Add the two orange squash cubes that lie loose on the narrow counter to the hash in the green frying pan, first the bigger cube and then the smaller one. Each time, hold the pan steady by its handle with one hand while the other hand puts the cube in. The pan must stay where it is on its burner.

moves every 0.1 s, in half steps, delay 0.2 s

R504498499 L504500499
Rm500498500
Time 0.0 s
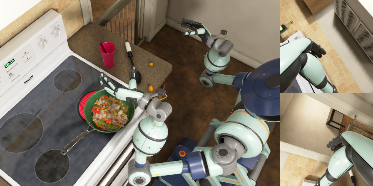C558 R563746503401489510508523597096t515488623i521606624m504606625r487607622e614826484 L486710404466493594594504534096t515512623i521394624m504394625r487393622e512787333

Ri498500500m500481499r500489501
Ri496500500m500456485r500458494
Ri495500500m502444462r502436467
Rm502458456r503448447
Ri498500500m502481468r502476456
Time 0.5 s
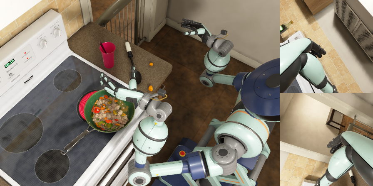C558 R563746503401489510508523597087t515488623i518605624m504573618r487578620e614826484 L486710404466493594594504534096t515512623i521394624m504394625r487393622e512787333

Rr501496478
Rm500499494r500499493
Rm500500495r500500495
R500498496r500501496
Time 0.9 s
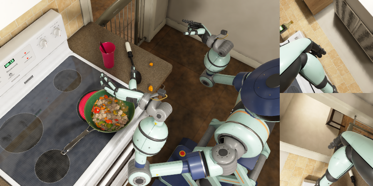C558 R563746503401489510508523597072t515488623i516605624m506543579r490540570e614826484 L486710404466493594594504534096t515512623i521394624m504394625r487393622e512787333

R496494489506496498500
R486490480512492493500
R475484469522488490500
R466480455530484484500
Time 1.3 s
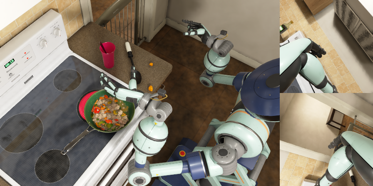C558 R561746501401491507505519598072t515488623i516605624m506543574r490540566e613825485 L486710404466493594594504534096t515512623i521394624m504394625r487393622e512787333

R457480443538478482500
R451482431547474478500
R446488418555470475500
R445494410560468473500
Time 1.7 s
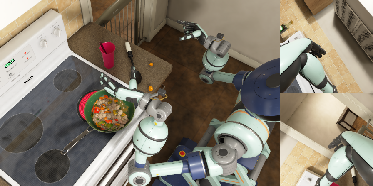C558 R553743491400503494493496600072t515488623i516605624m506543574r490540566e613820489 L486710404466493594594504534096t515512623i521394624m504394625r487393622e512787333

R444502401566464471500
R447514398572462471500
R449530399577462471500
R455544402579460471500
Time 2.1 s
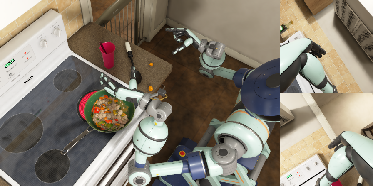C558 R541744470408531477465456583072t515488623i516605624m506543574r490540566e611812495 L486710404466493594594504534096t515512623i521394624m504394625r487393622e512787333

R459556408581458470500e510456533
R466568421579458472500e515452535
R474578435577458473500e517454534
R479584450573456473500e518452532
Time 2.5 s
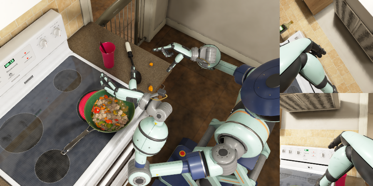C558 R530759449427566483432431525072t515488623i516606624m506543574r490540566e612801501 L486710404466493594594504534096t515512623i521394624m504394625r487393622e512787333

R486586467567458475500e519452529
R492588484564460476500e525452531
R497586497556460479500e525456527 L503498497
R500580511550462479500e527454526
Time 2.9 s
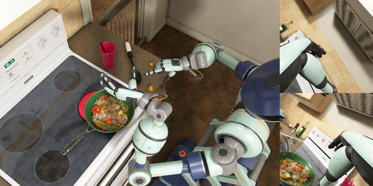C558 R527778442444583503421447469072t515488623i516606624m506543574r490540566e615790508 L486710404466493594594504534096t515512623i521394624m504394625r487393622e512787333

R502576523544466481500e525460521
R505568530537470484500e523462517
R506560534531472486500e523466515
R506552538527476488500e517468511
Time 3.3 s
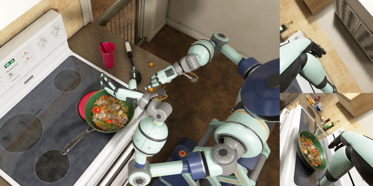C558 R527795447453586518428474435072t515488623i516606624m506543574r490540566e621779513 L486710404466493594594504534096t515512623i521394624m504394625r487393622e512787333

R507542540522480490500e516472509
R508536540518484491500e516476509
R507528536515486494500e511480507
R507526529511490496500e510490503
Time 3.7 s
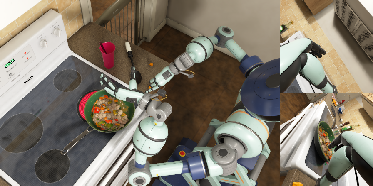C558 R528805456456586525437491423072t515488623i516606624m506543574r490540566e626772516 L486710404466493594594504534096t515512623i521394624m504394625r487393622e512786333

R505516526507492497500e508488504
R505512519506494498500e503496501
R504504511e500496500
Re492502496
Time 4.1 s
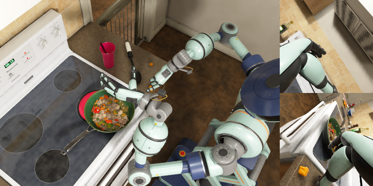C558 R529810463456585529444499417072t515488623i516606624m506543574r490540566e630769517 L486710404466493594594504534096t515512623i521394624m504394625r487393622e512786333

R504500499502500499500
hold
hold
hold
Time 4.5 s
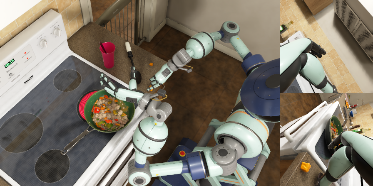C558 R529811464456585530444500417072t515488623i516606624m506543574r490540566e630768517 L486710404466493594594504534096t515512623i521394624m504394625r487393622e511787333

hold
hold
R504498494
hold
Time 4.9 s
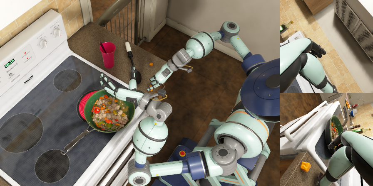C558 R529811464456585530444500417072t515488623i516606624m506543574r490540566e630768517 L486710404466493594594504534096t515512623i521394624m504394625r487393622e511787333

hold
R503498497
hold
Rt500501500i500499500
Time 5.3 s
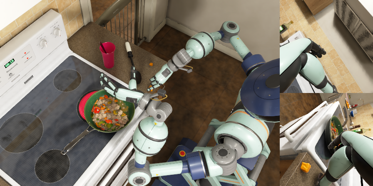C558 R529810464456585530444500417072t515488623i516606624m506543574r490540566e630768517 L486710404466493594594504534096t515512623i521394624m504394625r487393622e511787333

R503502497 L499504496496500501500
R501506497t500506502i500495502m500500499r500500499 L495512493489502504500
R501510497t500505501i500495501m501500500r500500501 L488520490481502505500
R502510499t500505501i500494501m500500501r500500501 L482528487477502507500t500499500i500501500m500501500r500502500
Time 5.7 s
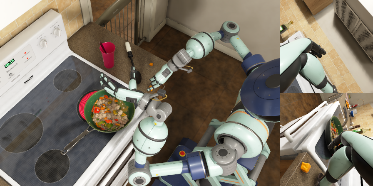C558 R529811464456585530444500417069t515490623i516604624m506543574r490540566e630768517 L485712404466497594594506534096t515512623i521394624m504394625r487393622e512787331

R502512499t500505500i500495500m500500501r500500501 L479536484471502507500t500496501i500502501
R500516500t500504501i500496501r500500499 L477542483467504508500t500499500i500501500r500501500
R499520498t500501500i500498500 L477542483465504509500t500499500i500501500m500502500r500501500
R499522498t500502500i500496500 L475544484465504509500t500499501i500502501m500503500r500502500e514502456
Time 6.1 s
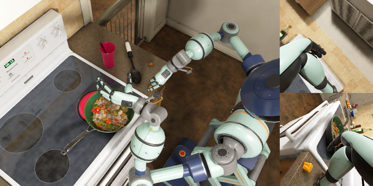C558 R529814464456585530444500417059t515496624i516597625m506543575r490540567e630770517 L481719402468512594594516530096t515510624i521396625m504395625r488395622e514789322

R500524500t500505500 L475542486465502509500
R500524500i499496500r500500501 L475542486465502509500t500498501i500503501m500503500r500503500
R500526500t499506500i499495500 L475544486465504509500i500502500
R498522501t500508500i500494500 L475544486465504509500t500498500r500501500
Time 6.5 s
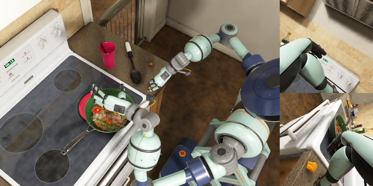C558 R528819464456585530444500417053t515500625i516592625m506543575r490540565e630773517 L475729398468535588593529522096t515509624i521397625m504397625r488397622e517787311

R500520500t500510500i500496500 L475544486465502509500t500498500r500501500
R500516500t500509500i500495500 L475544486465502509500t500494501i500503501m500502500r500503500
R500512500t500508500i500495500 L477544485466504511500t500499500i500502500m500503500
R501510497t500502500i500494500 L475544486465504509500t500496501i500503501m500502500r500503500
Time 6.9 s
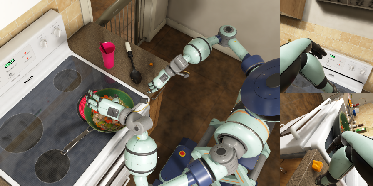C558 R528824465456585530444500417041t515509625i515587625m506543575r490540566e629775517 L469740395467555577591540510092t515506624i521399625m504399625r488399622e519786305

R501508497t500501500i500495500 L475544486465504509500t500501499i500499499r500501500
R500508500t500502500i500495500 L476544488465502509500t500498500i500502500m500503500r500502500
R500508500i500495500 L476546488465502509500i500501500m500501500
R502508499t500503500i500495500 L476544488466504511500t499500500m500501500
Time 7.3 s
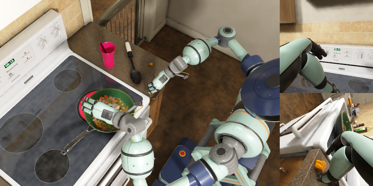C558 R527826465456585530444500417033t515513625i515580625m506543575r490540566e629777516 L463751392465571561588547495087t515503625i521402626m504401625r488402621e521785302

R502506499t500504500i500496500 L476546488466504511500t500498500i500503500m500502500r500502500
R501506497t500504500i500496500 L478546487465502509500t500497500i500502500m500502500r500503500
R503506497t500505500i500495500 L478546487465502509500t500501500i500499500m500501500r500501500
R503506497t500505500i500495500 L476546488465502509500t500498500i500501500m500503500r500503500
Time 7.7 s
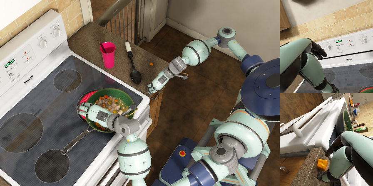C558 R527828465456585530444500417027t515517625i515575626m506543575r490540566e629778516 L457762389461582541584550480083t515502625i521405626m504404625r488404621e521784301

Rt500506500i500495500 L476546488465504509500t499500500i500499500m500501500
Rt500506500i500495500 L477546489465504509500t500494500i500503500m500502500r500503500
Rt500506500i500494500 L476548488466502511500t500500499i500500499m500502500
Rt500506500i500494500 L477548489466502511500t500497499i500503499m500504500r500502500
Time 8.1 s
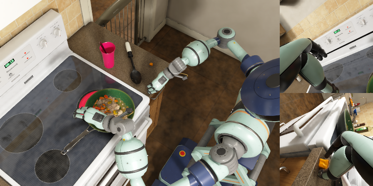C558 R527829465456585530444500417018t515523625i515569626m506543575r490540566e629778516 L451773386456588519581548465080t515500625i521405626m504406625r488407621e521785301

Rt500506500i500494500 L477548489465504509500t500498500i500504500
Rt500506500i500494500 L477548489467504508500t500496500i500502500m500501500r500502500
Rt500503499i500497499 L479544489469502509500t500491501i500505501m500503500
Rt501507497i501493497m500500498r500500498 L481540488471502509500t500499500i500501500m500501500
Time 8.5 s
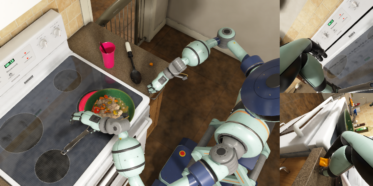C558 R527829465456585530444500417009t515529625i515563626m506543575r490540566e629778516 L445785383450586494576541449072t515496624i521409625m504409625r488409621e521786303

Rt501512496i502489496m500500497r500500497 L486532492477502507500i500502500
Rt501513496i502488496 L492522495484502504500t500504500
Rm500500497r500500497 L498510494
Rm500500497r500500497 L501502497498500501500t500501500
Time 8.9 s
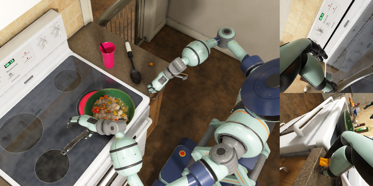C558 R527829465456585530444500417008t515530624i516562625m506544572r490540564e629778516 L441792381446582480573535441069t515495624i521411625m504411625r488410621e520788304

Rm500500497 L503498497
Rm500500497r500500497
hold
Rm500500497r500501497
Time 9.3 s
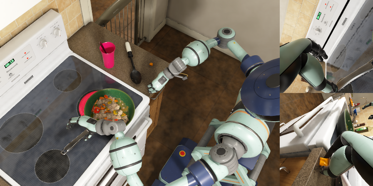C558 R527829465456585530444500417008t515530624i516562625m506544569r490540561e629778516 L441792380445581479573534441070t515496625i521411625m504411625r488410621e520788304

hold
Rm500500497r500501498 L505496496
hold
Rm500501497r500501498
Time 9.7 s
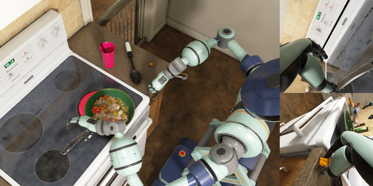C558 R527829465456585530444500417008t515530624i516562625m506544566r490541558e629778516 L441792380445581479573534441070t515496625i521411625m504411625r488410621e520788304

hold
hold
R504488499
R503472497
R500454494500498500500
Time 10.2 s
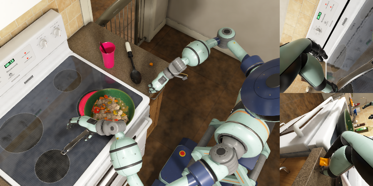C558 R527829465456585530444500417008t515530624i516562625m506545563r490542556e629778516 L441792380446581479573534441070t515496625i521411625m504411625r488410621e520788304

R493440488498496501500
R476432470496494501500
R456432450494490502500
R440446437493486505500
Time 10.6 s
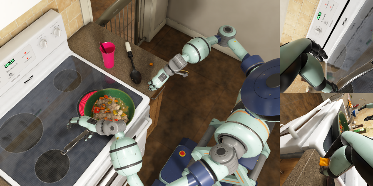C558 R524816462455585527446498416008t515530624i516562625m506545563r490542556e626772515 L441792380445581479573534441070t515496625i521411625m504411625r488410621e520788304

R433462429493484505500e419496454 Le491510522
R430474426493482505500e416504446 Le491504521
R427480425491482505500e416516440
R426488423491484505500e420524434
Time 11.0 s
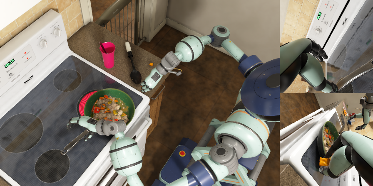C558 R511808450451585519455494411008t515530624i516562625m506545563r490542556e611769507 L441792380446581480573534441070t515496625i521411625m504411625r488410621e520787303

R426490423491484505500
R429496424491484505500
R429498424492484507500
R434498431494484507500
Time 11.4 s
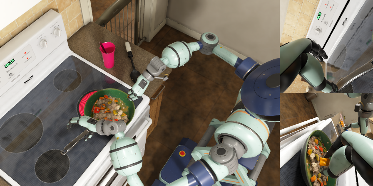C558 R494806433447585506467486406008t515530624i516562625m506545563r490542556e595773492 L441792380445581479573534441070t515496625i521411625m504411625r488410621e520787303

R443500438493486505500e443520406
R458500452495490504500e458502422
R473498467498494505500e469498439
R489498483
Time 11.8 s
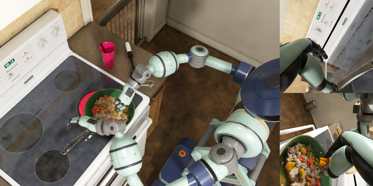C558 R479806418445583495479480404008t515530624i516562625m506545563r490542556e584775475 L441792380445581480573534441070t515496625i521411625m504411625r488410621e520787303

hold
Rt502512497r500501500
hold
hold
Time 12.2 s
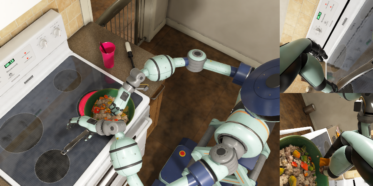C558 R476806415443582494481479404008t515530624i516562625m506545563r490542556e582774472 L441792380445581480573534441070t515496625i521411625m504411625r488410621e520787303

hold
hold
R506496500
hold
hold
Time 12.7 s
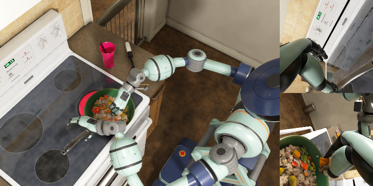C558 R476806416443582494481479404008t515530624i516562625m506545563r490543556e582774472 L441792380445581480573534441070t515496625i521411625m504411625r488410621e520787303

hold
L499510496r500502500
L491524493t500495500i500503500m500502500r500504500
L483542489500502500500t500499500i500501500m500501500r500501500
L479554489t500496500i500504500m500505500r500503500
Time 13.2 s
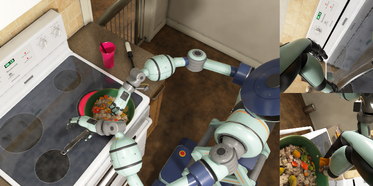C558 R476806416443582494481479404008t515530624i516562625m506545563r490543556e583774472 L440794380446581480573534441070t515495625i521411625m504411625r488411621e521788303

L476560488t500496500i500504500m500505500r500504500
L475560486500502500500i500505500m500505500r500505500
L481548488t500496500i500505500m500505500r500505500
L486536490t500498500i500501500m500501500r500505500
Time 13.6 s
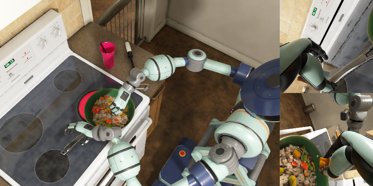C558 R476806416443582494481479404008t515530624i516562625m506545563r490543556e583774472 L434807378445581480572534440059t515490625i521416625m504416625r488416621e522791301

L492526495t500493500i500504500m500502500
L493518494t500499500m500502500
L496510495t500496500i500505500m500505500r500504500
L499506496t500496500i500505500m500505500r500505500
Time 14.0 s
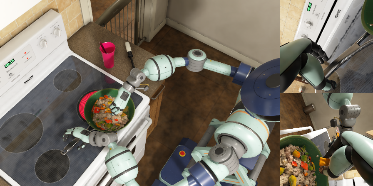C558 R476806416443582494481479404008t515530624i516562625m506545563r490543556e583774472 L432814376445581480572534440052t515486625i521420625m504418625r488421621e523793301

Li500505500m500505500
Lt500496500i500505500m500505500r500505500
Lt500496500i500505500m500505500r500505500
Lt500496500i500505500m500505500r500505500
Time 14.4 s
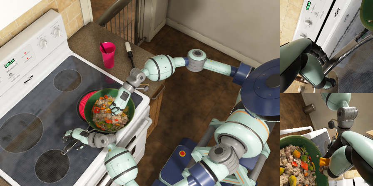C558 R476806416443582494481479404008t515530624i516562625m506545563r490543556e583774472 L431815376445581480572534440042t515482625i521426625m504424625r488425621e523794301

Lt500495500i500505500m500505500r500505500
Lt500495500i500506500m500505500r500505500
Lt500495500i500506500m500505500r500505500
Lt500495500i500506500m500505500r500505500
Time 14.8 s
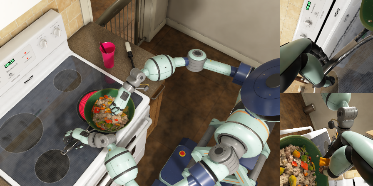C558 R476806416443582494481479404008t515530624i516562625m506545563r490543556e583774472 L431815376445581480572534440031t515477625i521432626m504431625r488432621e523794301

Lt500495500i500506500m500505500r500505500
Lt500495500i500506500m500505500r500505500
Lt500495500i500506500m500505500r500505500
Lt500500499i500506500m499500500r499500500
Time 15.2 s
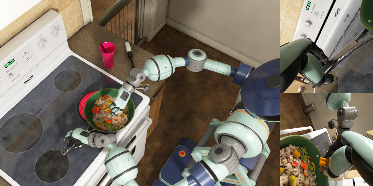C558 R476806416443582494481479404008t515530624i516562625m506545563r490543556e582774472 L431815376445581480572534440019t515472625i521439626m504436625r488438622e523794301

R506498498 Lt500496499i500502499m500501499r500501500
R503508497e493508481 Lt500490497i500504498m500503498r500502499
R502522495e490512478 Lt501484496i500506497m500505498
R501534491e490526474
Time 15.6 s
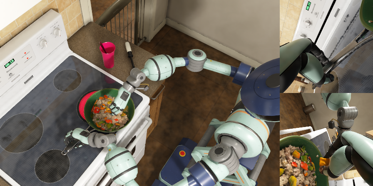C558 R476806415443582494481479404008t515530624i516562625m506545563r490543556e582774472 L431815376445581480572534439017t515472625i521443626m504438625r487439622e523794301

R503544490e490536474 Lt501485496i500506498r500503499
R504544492e490536474 Lt501484496i499506498
R505536496 L502496499
R505524496 Lt501485496m501505499
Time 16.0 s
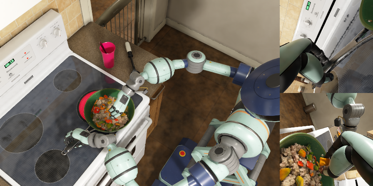C558 R476815414443582494481479404008t515530624i516562625m506545563r490543556e582778471 L431815376445581480572534439014t515470624i521444625m504438625r487439622e523794301

R506518498t502509498i501491498 Li500507498
R506510500t500503499i500497499
R506504500t500499500i500501500
hold
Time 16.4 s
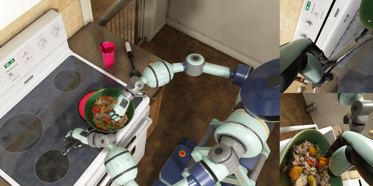C558 R475821414443582493481479404009t516530624i515563626m506545563r490543556e582781470 L430815376445581480572534439013t515470624i521444625m505438626r487439622e523794301

Rt500499500i500501500
Rt500499500
Rt500497500i500503500
Rt500494500i500506500m500499503r500499503
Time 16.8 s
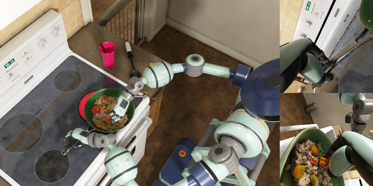C558 R475822414443582493481479404011t515528624i515564626m506545563r490543556e582781470 L430815376445581480572534439013t516470624i521444625m505438626r487439622e523794301

Rt500494500i500507500m500500504r500499505
Rm500500506r500499505
Rm500500506r500499506
R506494498m500500506r500499505
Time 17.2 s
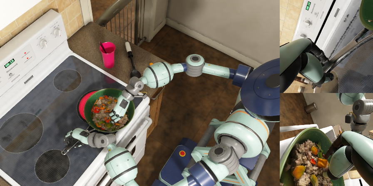C558 R475822414443582493481479404020t515523624i515570625m506544566r490542559e582781470 L430815376445581480572534439013t516470624i521444625m505438626r487439622e523794301

R508486499m500499505r500499504
R511474500m500500502r500499502
R514458503500498500500m500500502r500499501
R519448512502496499500
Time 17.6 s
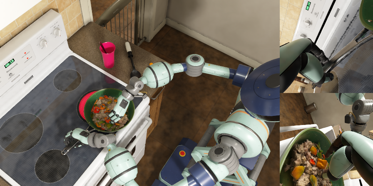C558 R476820414443582494481479404021t515522624i515572626m506544573r490541565e582780471 L430815376445581480572534439013t516470624i521444625m505438626r487439622e523794301

R532448535504494500500e512480526
R546452560504492500500e523486545 Lm499505497r501504499e491504521
R552464577504488500500e532502552
R555476584504486500500t500499500i500501500e534506551
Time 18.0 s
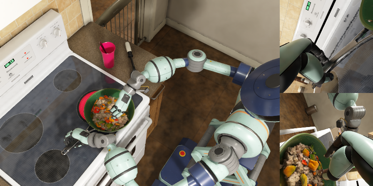C558 R480810419444582493484481403021t515522624i515572626m507544574r490540566e586774479 L430815376445581481572534439013t516470624i521444625m505438626r487439622e523794301

R556488586506486500500
R556492586506488500500t500498500
R556498588506488500500t500498500i500502500
R557500590506486500500e534516534
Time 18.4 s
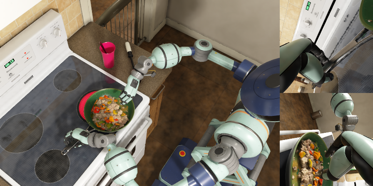C558 R492806440444582491495485401022t515521624i515573626m507544574r490540566e596774493 L430815376445581480572534439013t516470624i521444625m503438625r488439622e523793301

R554502589504486500500t500498500i499502500e528512528
R554504587504486500500e531512525
R556506586506488498500t500498500i500502500
R554506587506488500500t500499500i500501500
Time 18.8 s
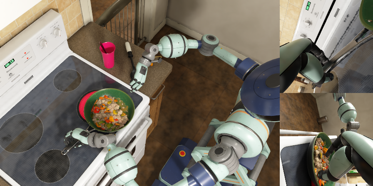C558 R502806457444582488504488401025t515519624i515575626m507544574r490540566e607776503 L430815376445581480572534439013t516470624i521444625m503438625r488439622e523793301

R554508587506486500500t500497500i500503500
R554510589506486500500t500499500i500501500
R552510587506488500500t500497500i500503500e514500508
R552510587506488500500t500499500i500501500e506498504
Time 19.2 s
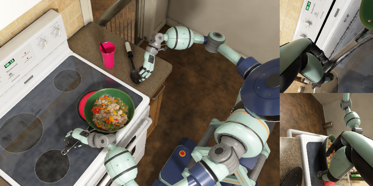C558 R513808476446583486514493401028t515517624i515577626m507544574r490540566e616778509 L430815376445581480572534439013t516470624i521444625m503438625r488439622e523793301

R552510587506488500500t500498500i500502500e498500501
R552510583506488498500e497496497
R550510577506488500500
R544508567506490500500
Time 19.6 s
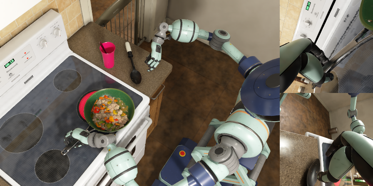C558 R524811496447583484523496403031t515516624i515579626m507544574r490540566e622778513 L430815376445581480572534439013t515470624i521444625m503438625r488439622e523793301

R533508549504492499500
R525504533
R514500514502498499500
hold
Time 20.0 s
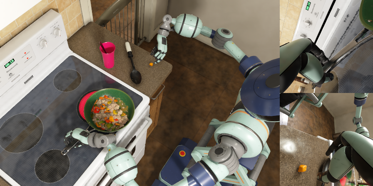C558 R531813510448584483530499405032t515515624i515579626m507544574r490540566e624777514 L430815376445581480572534439013t516470624i521444625m503438625r488439622e523793301

R505498496
hold
R505500496t500501500i500498500
R500512496t501505500i501495500m500500499
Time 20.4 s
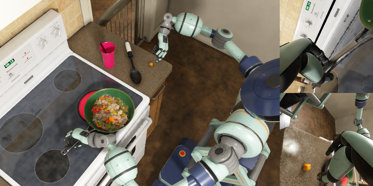C558 R532813511449584483530499405032t515515624i515579626m507544574r490540566e624777514 L430815376445581480572534439013t516470624i521444625m503438625r488439622e523793301

R499526496t500502500i500499500m500499500
R496540495i500498500
R496550495t500505499i500494499m500500499r500500499
R496546495t500501500i500498500m499500500r500500501
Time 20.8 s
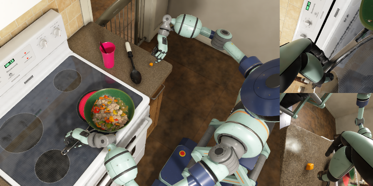C558 R531819511449584483530499405027t515518624i515576626m507543574r490540566e622780513 L430815376445581480572534439013t516470624i521444625m503438625r488439622e523793301

R498536494
R500526494t500504500i500496500m499500500r500501500e462506478
R500520494t500501500i500499500m500500501r500501500
R503510497t500504500i499496500r500500499
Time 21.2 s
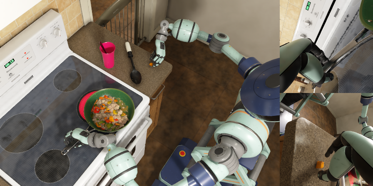C558 R530828510449584483531499405024t515520624i515573625m506543574r490540566e620783512 L430815376445581480572534439013t516470624i521444625m503438625r488439622e523793301

R505506496t500504500i499495500r500499500
hold
Rt500504500i500494500
Rt500504500i501494500
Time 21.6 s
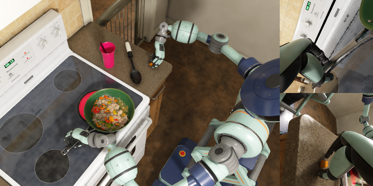C558 R529830511449584483530499405016t515525624i515568626m506543574r490540566e620784511 L430815376445581480572534439013t516470624i521444625m503438625r488439622e523793301

Rt500504500i501494500
Rt500504500i501494500
Rt500504500i500494500
Rt500501500i500496500
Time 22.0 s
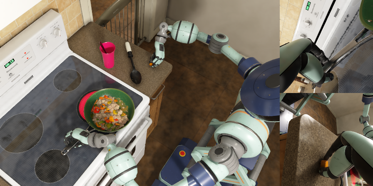C558 R529830510449584483530499405009t515529624i516562626m506543575r490540566e620784511 L430815376445581480572534439013t516470624i521444625m503438625r488439622e523793301

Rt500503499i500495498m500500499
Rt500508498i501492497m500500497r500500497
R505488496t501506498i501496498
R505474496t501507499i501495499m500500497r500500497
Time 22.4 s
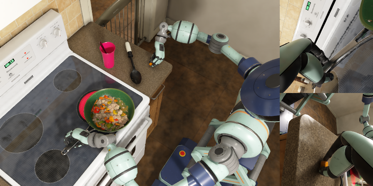C558 R529830511449584483530499405008t515529624i516559625m506543574r490540565e620784511 L430815376445581480572534439013t516470624i521444625m503438625r488439622e523793301

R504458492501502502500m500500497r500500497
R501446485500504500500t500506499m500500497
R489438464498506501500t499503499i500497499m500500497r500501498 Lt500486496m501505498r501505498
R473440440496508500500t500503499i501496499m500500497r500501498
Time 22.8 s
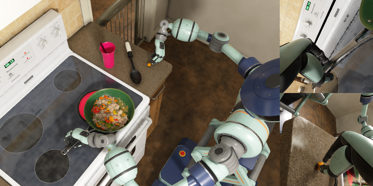C558 R529822510448584484529500404000t516535623i517555624m506544570r490540561e621781512 L430815376445581480572534439013t516470624i521444625m503438625r488439622e523793301

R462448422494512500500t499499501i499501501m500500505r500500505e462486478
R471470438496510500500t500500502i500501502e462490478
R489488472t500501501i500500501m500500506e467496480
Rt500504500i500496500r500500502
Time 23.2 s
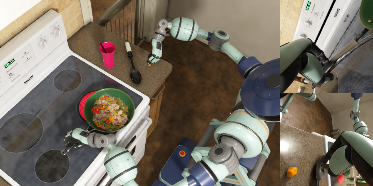C558 R521812496448584485522497402000t515535624i516554626m506543573r490540565e618778511 L430815376445581480572534439013t516470624i521444625m504439625r488439621e523793301

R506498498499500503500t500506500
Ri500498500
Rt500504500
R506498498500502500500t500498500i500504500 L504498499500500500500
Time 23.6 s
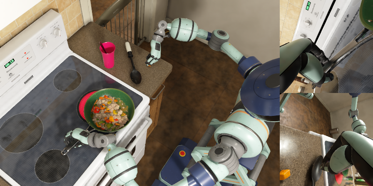C558 R521812496447584485522496402000t515540625i516552626m506543574r490540566e619778511 L430815376445581480572534439014t515470624i521444625m504439625r488439621e523793301

R509498501502506499500t500494500i499510501
R513498506504512500500t500491500i499511500
R517498511506518500500t500489499i498513499
R520500514508522499500t500488500i499513499
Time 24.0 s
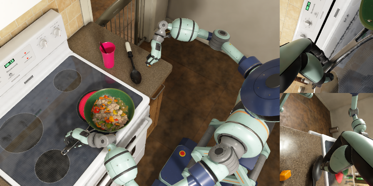C558 R522812497446584490515498401003t515533625i516560627m506543574r490540566e621778513 L430815376445581480572534439013t515470624i521445625m504439625r488439621e523793301

R523500515510526498500t500488500i499513499
R523500517511530500500t500489500i500511500
R524500519509530501500
R523500517508528499500
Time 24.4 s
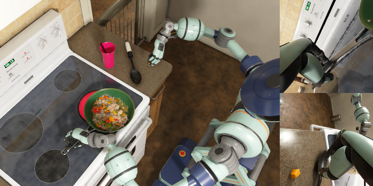C558 R526812501447584505498505400022t515521625i515573626m506544574r490540566e631777517 L430815376445581480572534439013t515470624i521445625m504439625r488439621e523793301

R521500516508524499500e510490505
R517500511506520500500
R514500508504516500500
R508498505504510500500
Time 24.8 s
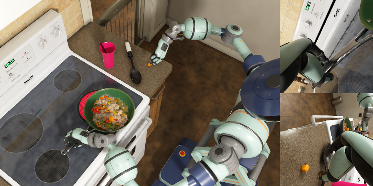C558 R529813506449584520479511403027t515518624i515576626m506544574r490540566e639774520 L430815376445581480572534439013t515470624i521445625m504439625r488439621e523794301

R505498502
Lt501485496r500503499
hold
hold
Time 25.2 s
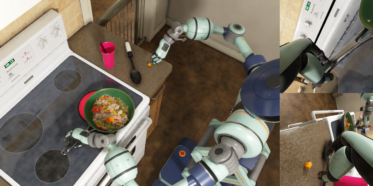C558 R530813507450583524475513404027t515518624i515576626m506544574r490540566e640774520 L430815376445581480572534439013t515470624i521445625m504439625r488439621e523794301

R500512500t500501500i500499500
R496526501t500502500i500498500
R493540503t500505499i500496499m500500499
R491548504t500501500i500498500m500500499
R491546504t500501500i500498500
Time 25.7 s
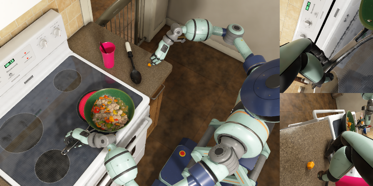C558 R529820507450583524475512404023t515520624i515573625m506543574r490540566e639776520 L430815376445581480572534439013t515469624i521445625m504439625r488439621e523794301

R493536503t500505500i500495500m500500499r500500498
R496526501t500499500i500499500m500500501r500501500
R498520501t500504499i500496499m500500501e471512490
R500512500t500500501i500499500r500500501e473506491
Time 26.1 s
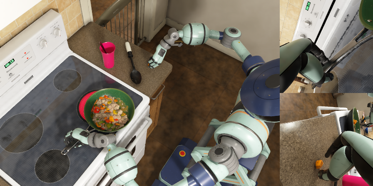C558 R527827508450583524475512404019t515523624i515570625m506543573r490540565e637781519 L430815376445581480572534439013t515469624i521445625m504439625r488439621e523794301

R502506499t500504500i499496500
hold
Rt500505500i500496500
Ri500495500
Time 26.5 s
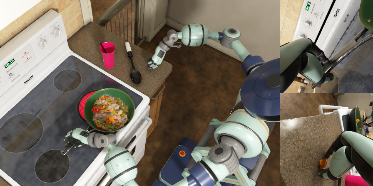C558 R526829509450583524475512404016t515525624i515568625m506543574r490540566e636781519 L430815376445581480572534439013t516469624i521445625m504439625r488439621e523793301

Rt500504500i500495500
Rt500504500i500495500
Rt500504500i501495500
Rt500504500i501495500
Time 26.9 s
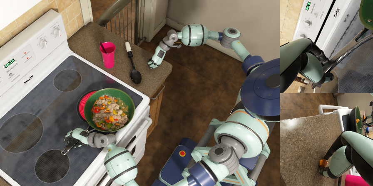C558 R526829509450583524475512404009t515529624i515563625m506543574r490540566e636781519 L430815376445581480572534439013t516469624i521445625m504439625r488439621e523793301

Rt500502500i500497500
R504496499t500504499i500496499
R504488499t501508497i501492497m500500497r500500497
R503476497t501511496i502489496
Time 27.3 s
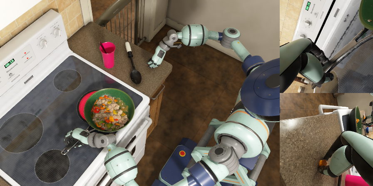C558 R526829509450583524475512404006t515531625i515561626m506543574r490540566e636781519 L430815376445581480572534439013t516469624i521445625m504439625r488439621e523793301

R502460493m500500497r500500497
R498446488498500501500t501512497i502490497m500500497r500500497
R488440468496500501500m500500497
R475440445494498500500m500500497r500500497
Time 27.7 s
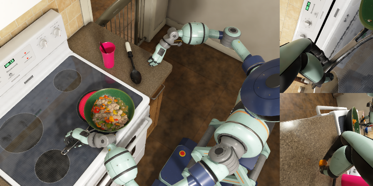C558 R526821508450583523475512404005t515532624i516559625m506544571r490540562e636778519 L430815376445581480572534439013t516469624i521445625m504439625r488439621e523793301

R464448428492498501500e438482478
R459460419491498504500i501489496m500500497r500501497
R457470414491498504500
R456478412490498502500 Lt502486496m500505498
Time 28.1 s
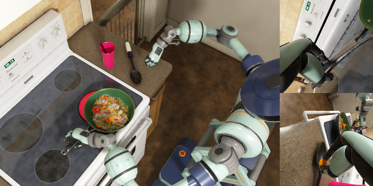C558 R517810491448584517476505403005t515532624i516559625m506544567r490541558e628773516 L431815376445581480572534439013t516469624i521445625m504439625r488439621e523794301

R456482412490500502500m500500497r500501498e428502463
R456486412491500504500e432500461
R456488412491498505500e431504458
R458494411491498504500m500501498r500501499
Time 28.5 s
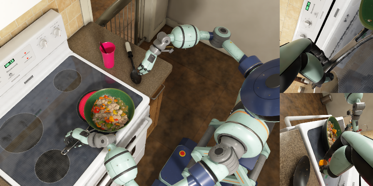C558 R508807475447584511477499403005t515532624i516559625m507544564r490542556e616772510 L430815376445581480572534439013t516469624i521445625m504439625r488439621e523793301

R458492411491498504500
R456494410491498504500
R456496410491498504500e433514440
R456498410491498504500e436510437
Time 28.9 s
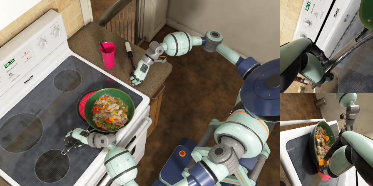C558 R497806455446584505479491403005t515532624i516559625m507545562r490543556e604773502 L430815376445581480572534439013t516469624i521445625m504439625r488439621e523794301

R458498411491500504500
R459500413491500504500
R462496420493498503500
R468500431494498502500
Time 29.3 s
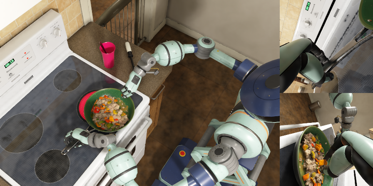C558 R487806436444583498480484403005t515532624i516559625m507545562r490543556e593774490 L431815376445581480572534439013t516469624i521445625m504439625r488439621e523794301

R478498446494500502500
R486498463
R495496481499500503500
R504496492499500503500
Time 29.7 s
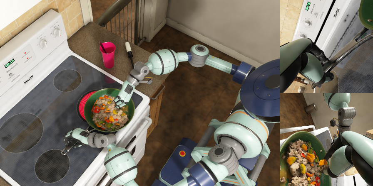C558 R480806424444583494480480404005t515532624i516559625m507545562r490543556e586776480 L430815376445581480572534439013t516469624i521445625m504439625r488439621e523794301

R506496498 Lt500487496
hold
R506500498
R506510498
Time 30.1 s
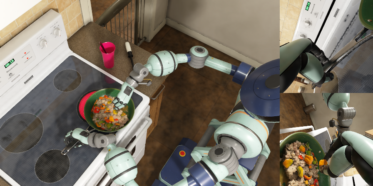C558 R480806423443582494481479404005t515532624i516559625m507545562r490543556e586776479 L430815376445581480572534439013t516469624i521445625m504439625r488439621e523794301

R504522500
R504536500
R504544499
R504542499
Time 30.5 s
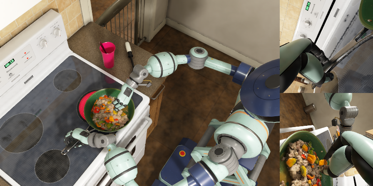C558 R480811423443582494481479404005t515532624i516559625m507545562r490543556e586779479 L430815376445581480572534439013t516469624i521445625m504439625r488439621e523794301

R504534499
R504526499
R506518498t500508498i501492498
R506510498t500503499i500497499
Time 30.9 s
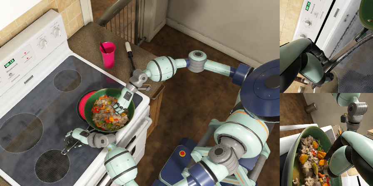C558 R480820423443582494481479404005t515532624i516559625m507545562r490543556e586785478 L430815376445581480572534439013t516469624i521445625m504439625r488439621e523794301

R506504498t500499500i500501500
hold
Rt501499500
Ri500501500
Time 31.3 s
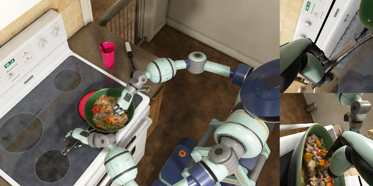C558 R480822423443582494481479404008t515531624i516561625m507545562r490543556e587786478 L430815376445581480572534439013t516469624i521445625m504439625r488439621e523794301

Rt500497500i499503500
Rt500493500i499508500m500499503r500499503
Rt500494500m500499504r500499505
Rt500497500m500499508r500499505
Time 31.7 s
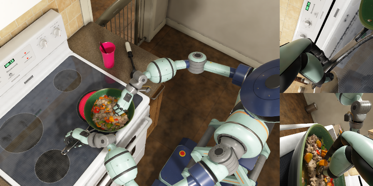C558 R480822423443582494481479404012t515528624i515564625m507545563r490543556e587786478 L430815376445581480572534439013t516469624i521445625m504439625r488439621e523794301

Rm500501505r500499506
Rm500500503r500499505 Lt500490498i499505498m500504499r501502499
R506488500m500500502r500499504 Lt500497499i500502499m500501499r500501500
R508476499t500499500m500500502 Lt500501500i500499500m500499500r500499500
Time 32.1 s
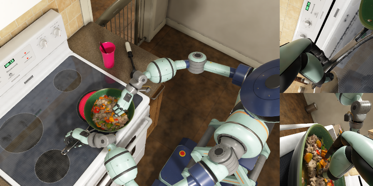C558 R480822423443582494481479404018t515525624i515570625m507544569r490541563e587786478 L430815376445581480572534439013t516469624i521445625m504439625r488439621e523794301

R513464500r500499501e494480496
R516452498t500498500i501501500m500500502e496474500 Li500499500m500499500r500499500
R523436500t500495500i501504500m499500502r500500501 Lt500500499i500499500m500499500r500499500
R535428502t500499500i500502500m499500502 L506496498i500499500m500499500r500499500
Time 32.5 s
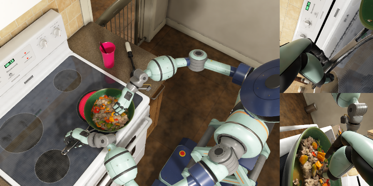C558 R482813423443582494481479404019t515523624i515570625m507544572r490540566e587780481 L430815376445581480572534439017t516472624i521443625m504437625r488438621e523794301

R548422503t500496500i500504500m500500502 L509486501t500504500i500495500m500496500r500495500
R558428502t500499500i500501500 L515476501t499502500i500496500m500498500r500498500
R563440502t500495500i500505500m500500501 L525460504t499505500i500491500m500495500r500495500
R558452502t500499500i500501500e523480528 L536446504t499501500i500492499m500498500r500498500
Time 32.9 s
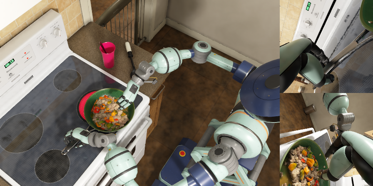C558 R490800424443582494481479404024t515520624i515574626m506544574r490540566e592772489 L432813377445581480572534439025t516476624i521439626m504435625r488434621e523794301

R548466501t500496500i500504500e518486521 L553436499t499504500i500491500m500495500r500495500
R534478500t500494500i500506500 L566432494t500501500i500496500m500498500r500497500
R519488499t500490500i500509500 L571436490t500504500i500496500m500495500r500494500
Rt500491500i500509500 L570450487t500502500i500498500m500497500r500497500
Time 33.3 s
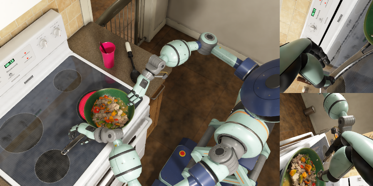C558 R499792425443582494480479404030t515516624i515578626m506544574r490540566e598766495 L442800377445581480572534439034t515479624i521430625m504430625r488430621e524788298

L557462487t500506500i500495500m500494500r500494500
Rt500497500 L541476489t500508500i500493500m500492500r500493500
L521488494t500510500i500490500m500490500r500490500
L507496495t500511500i500489500m500489500r500489500
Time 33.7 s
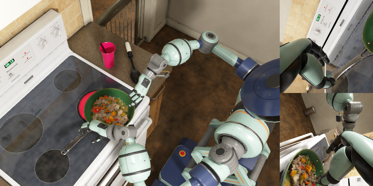C558 R500792425443582494481479404043t515507624i515587626m506544574r490540566e598766495 L454792375445581480572534439045t515484624i521425625m504424625r488424621e526785293

Lt500508500i500491500m500492500
Lt500504500
Lr500498500
hold
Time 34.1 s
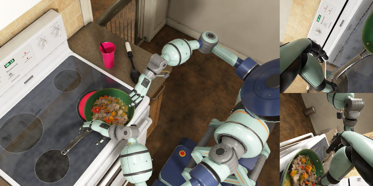C558 R500792425443582494481479404044t515507624i515587626m506544574r490540566e598766495 L455791375445581480572534439066t515494624i521413625m504413625r488413621e526784293

L504498499t500499500
hold
hold
hold
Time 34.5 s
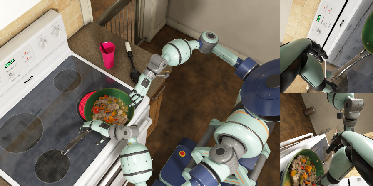C558 R500792425443582494481479404044t515507624i515587626m506544574r490540566e598766495 L455791375445581480572534439066t515494624i521413625m504413625r488412621e526784293

hold
hold
hold
hold
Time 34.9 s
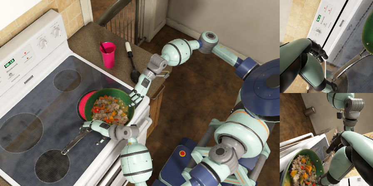C558 R500792425443582494481479404044t515507624i515587626m506544574r490540566e598766495 L455791375445581480572534439066t515494624i521413625m504413625r488412621e526784293

done
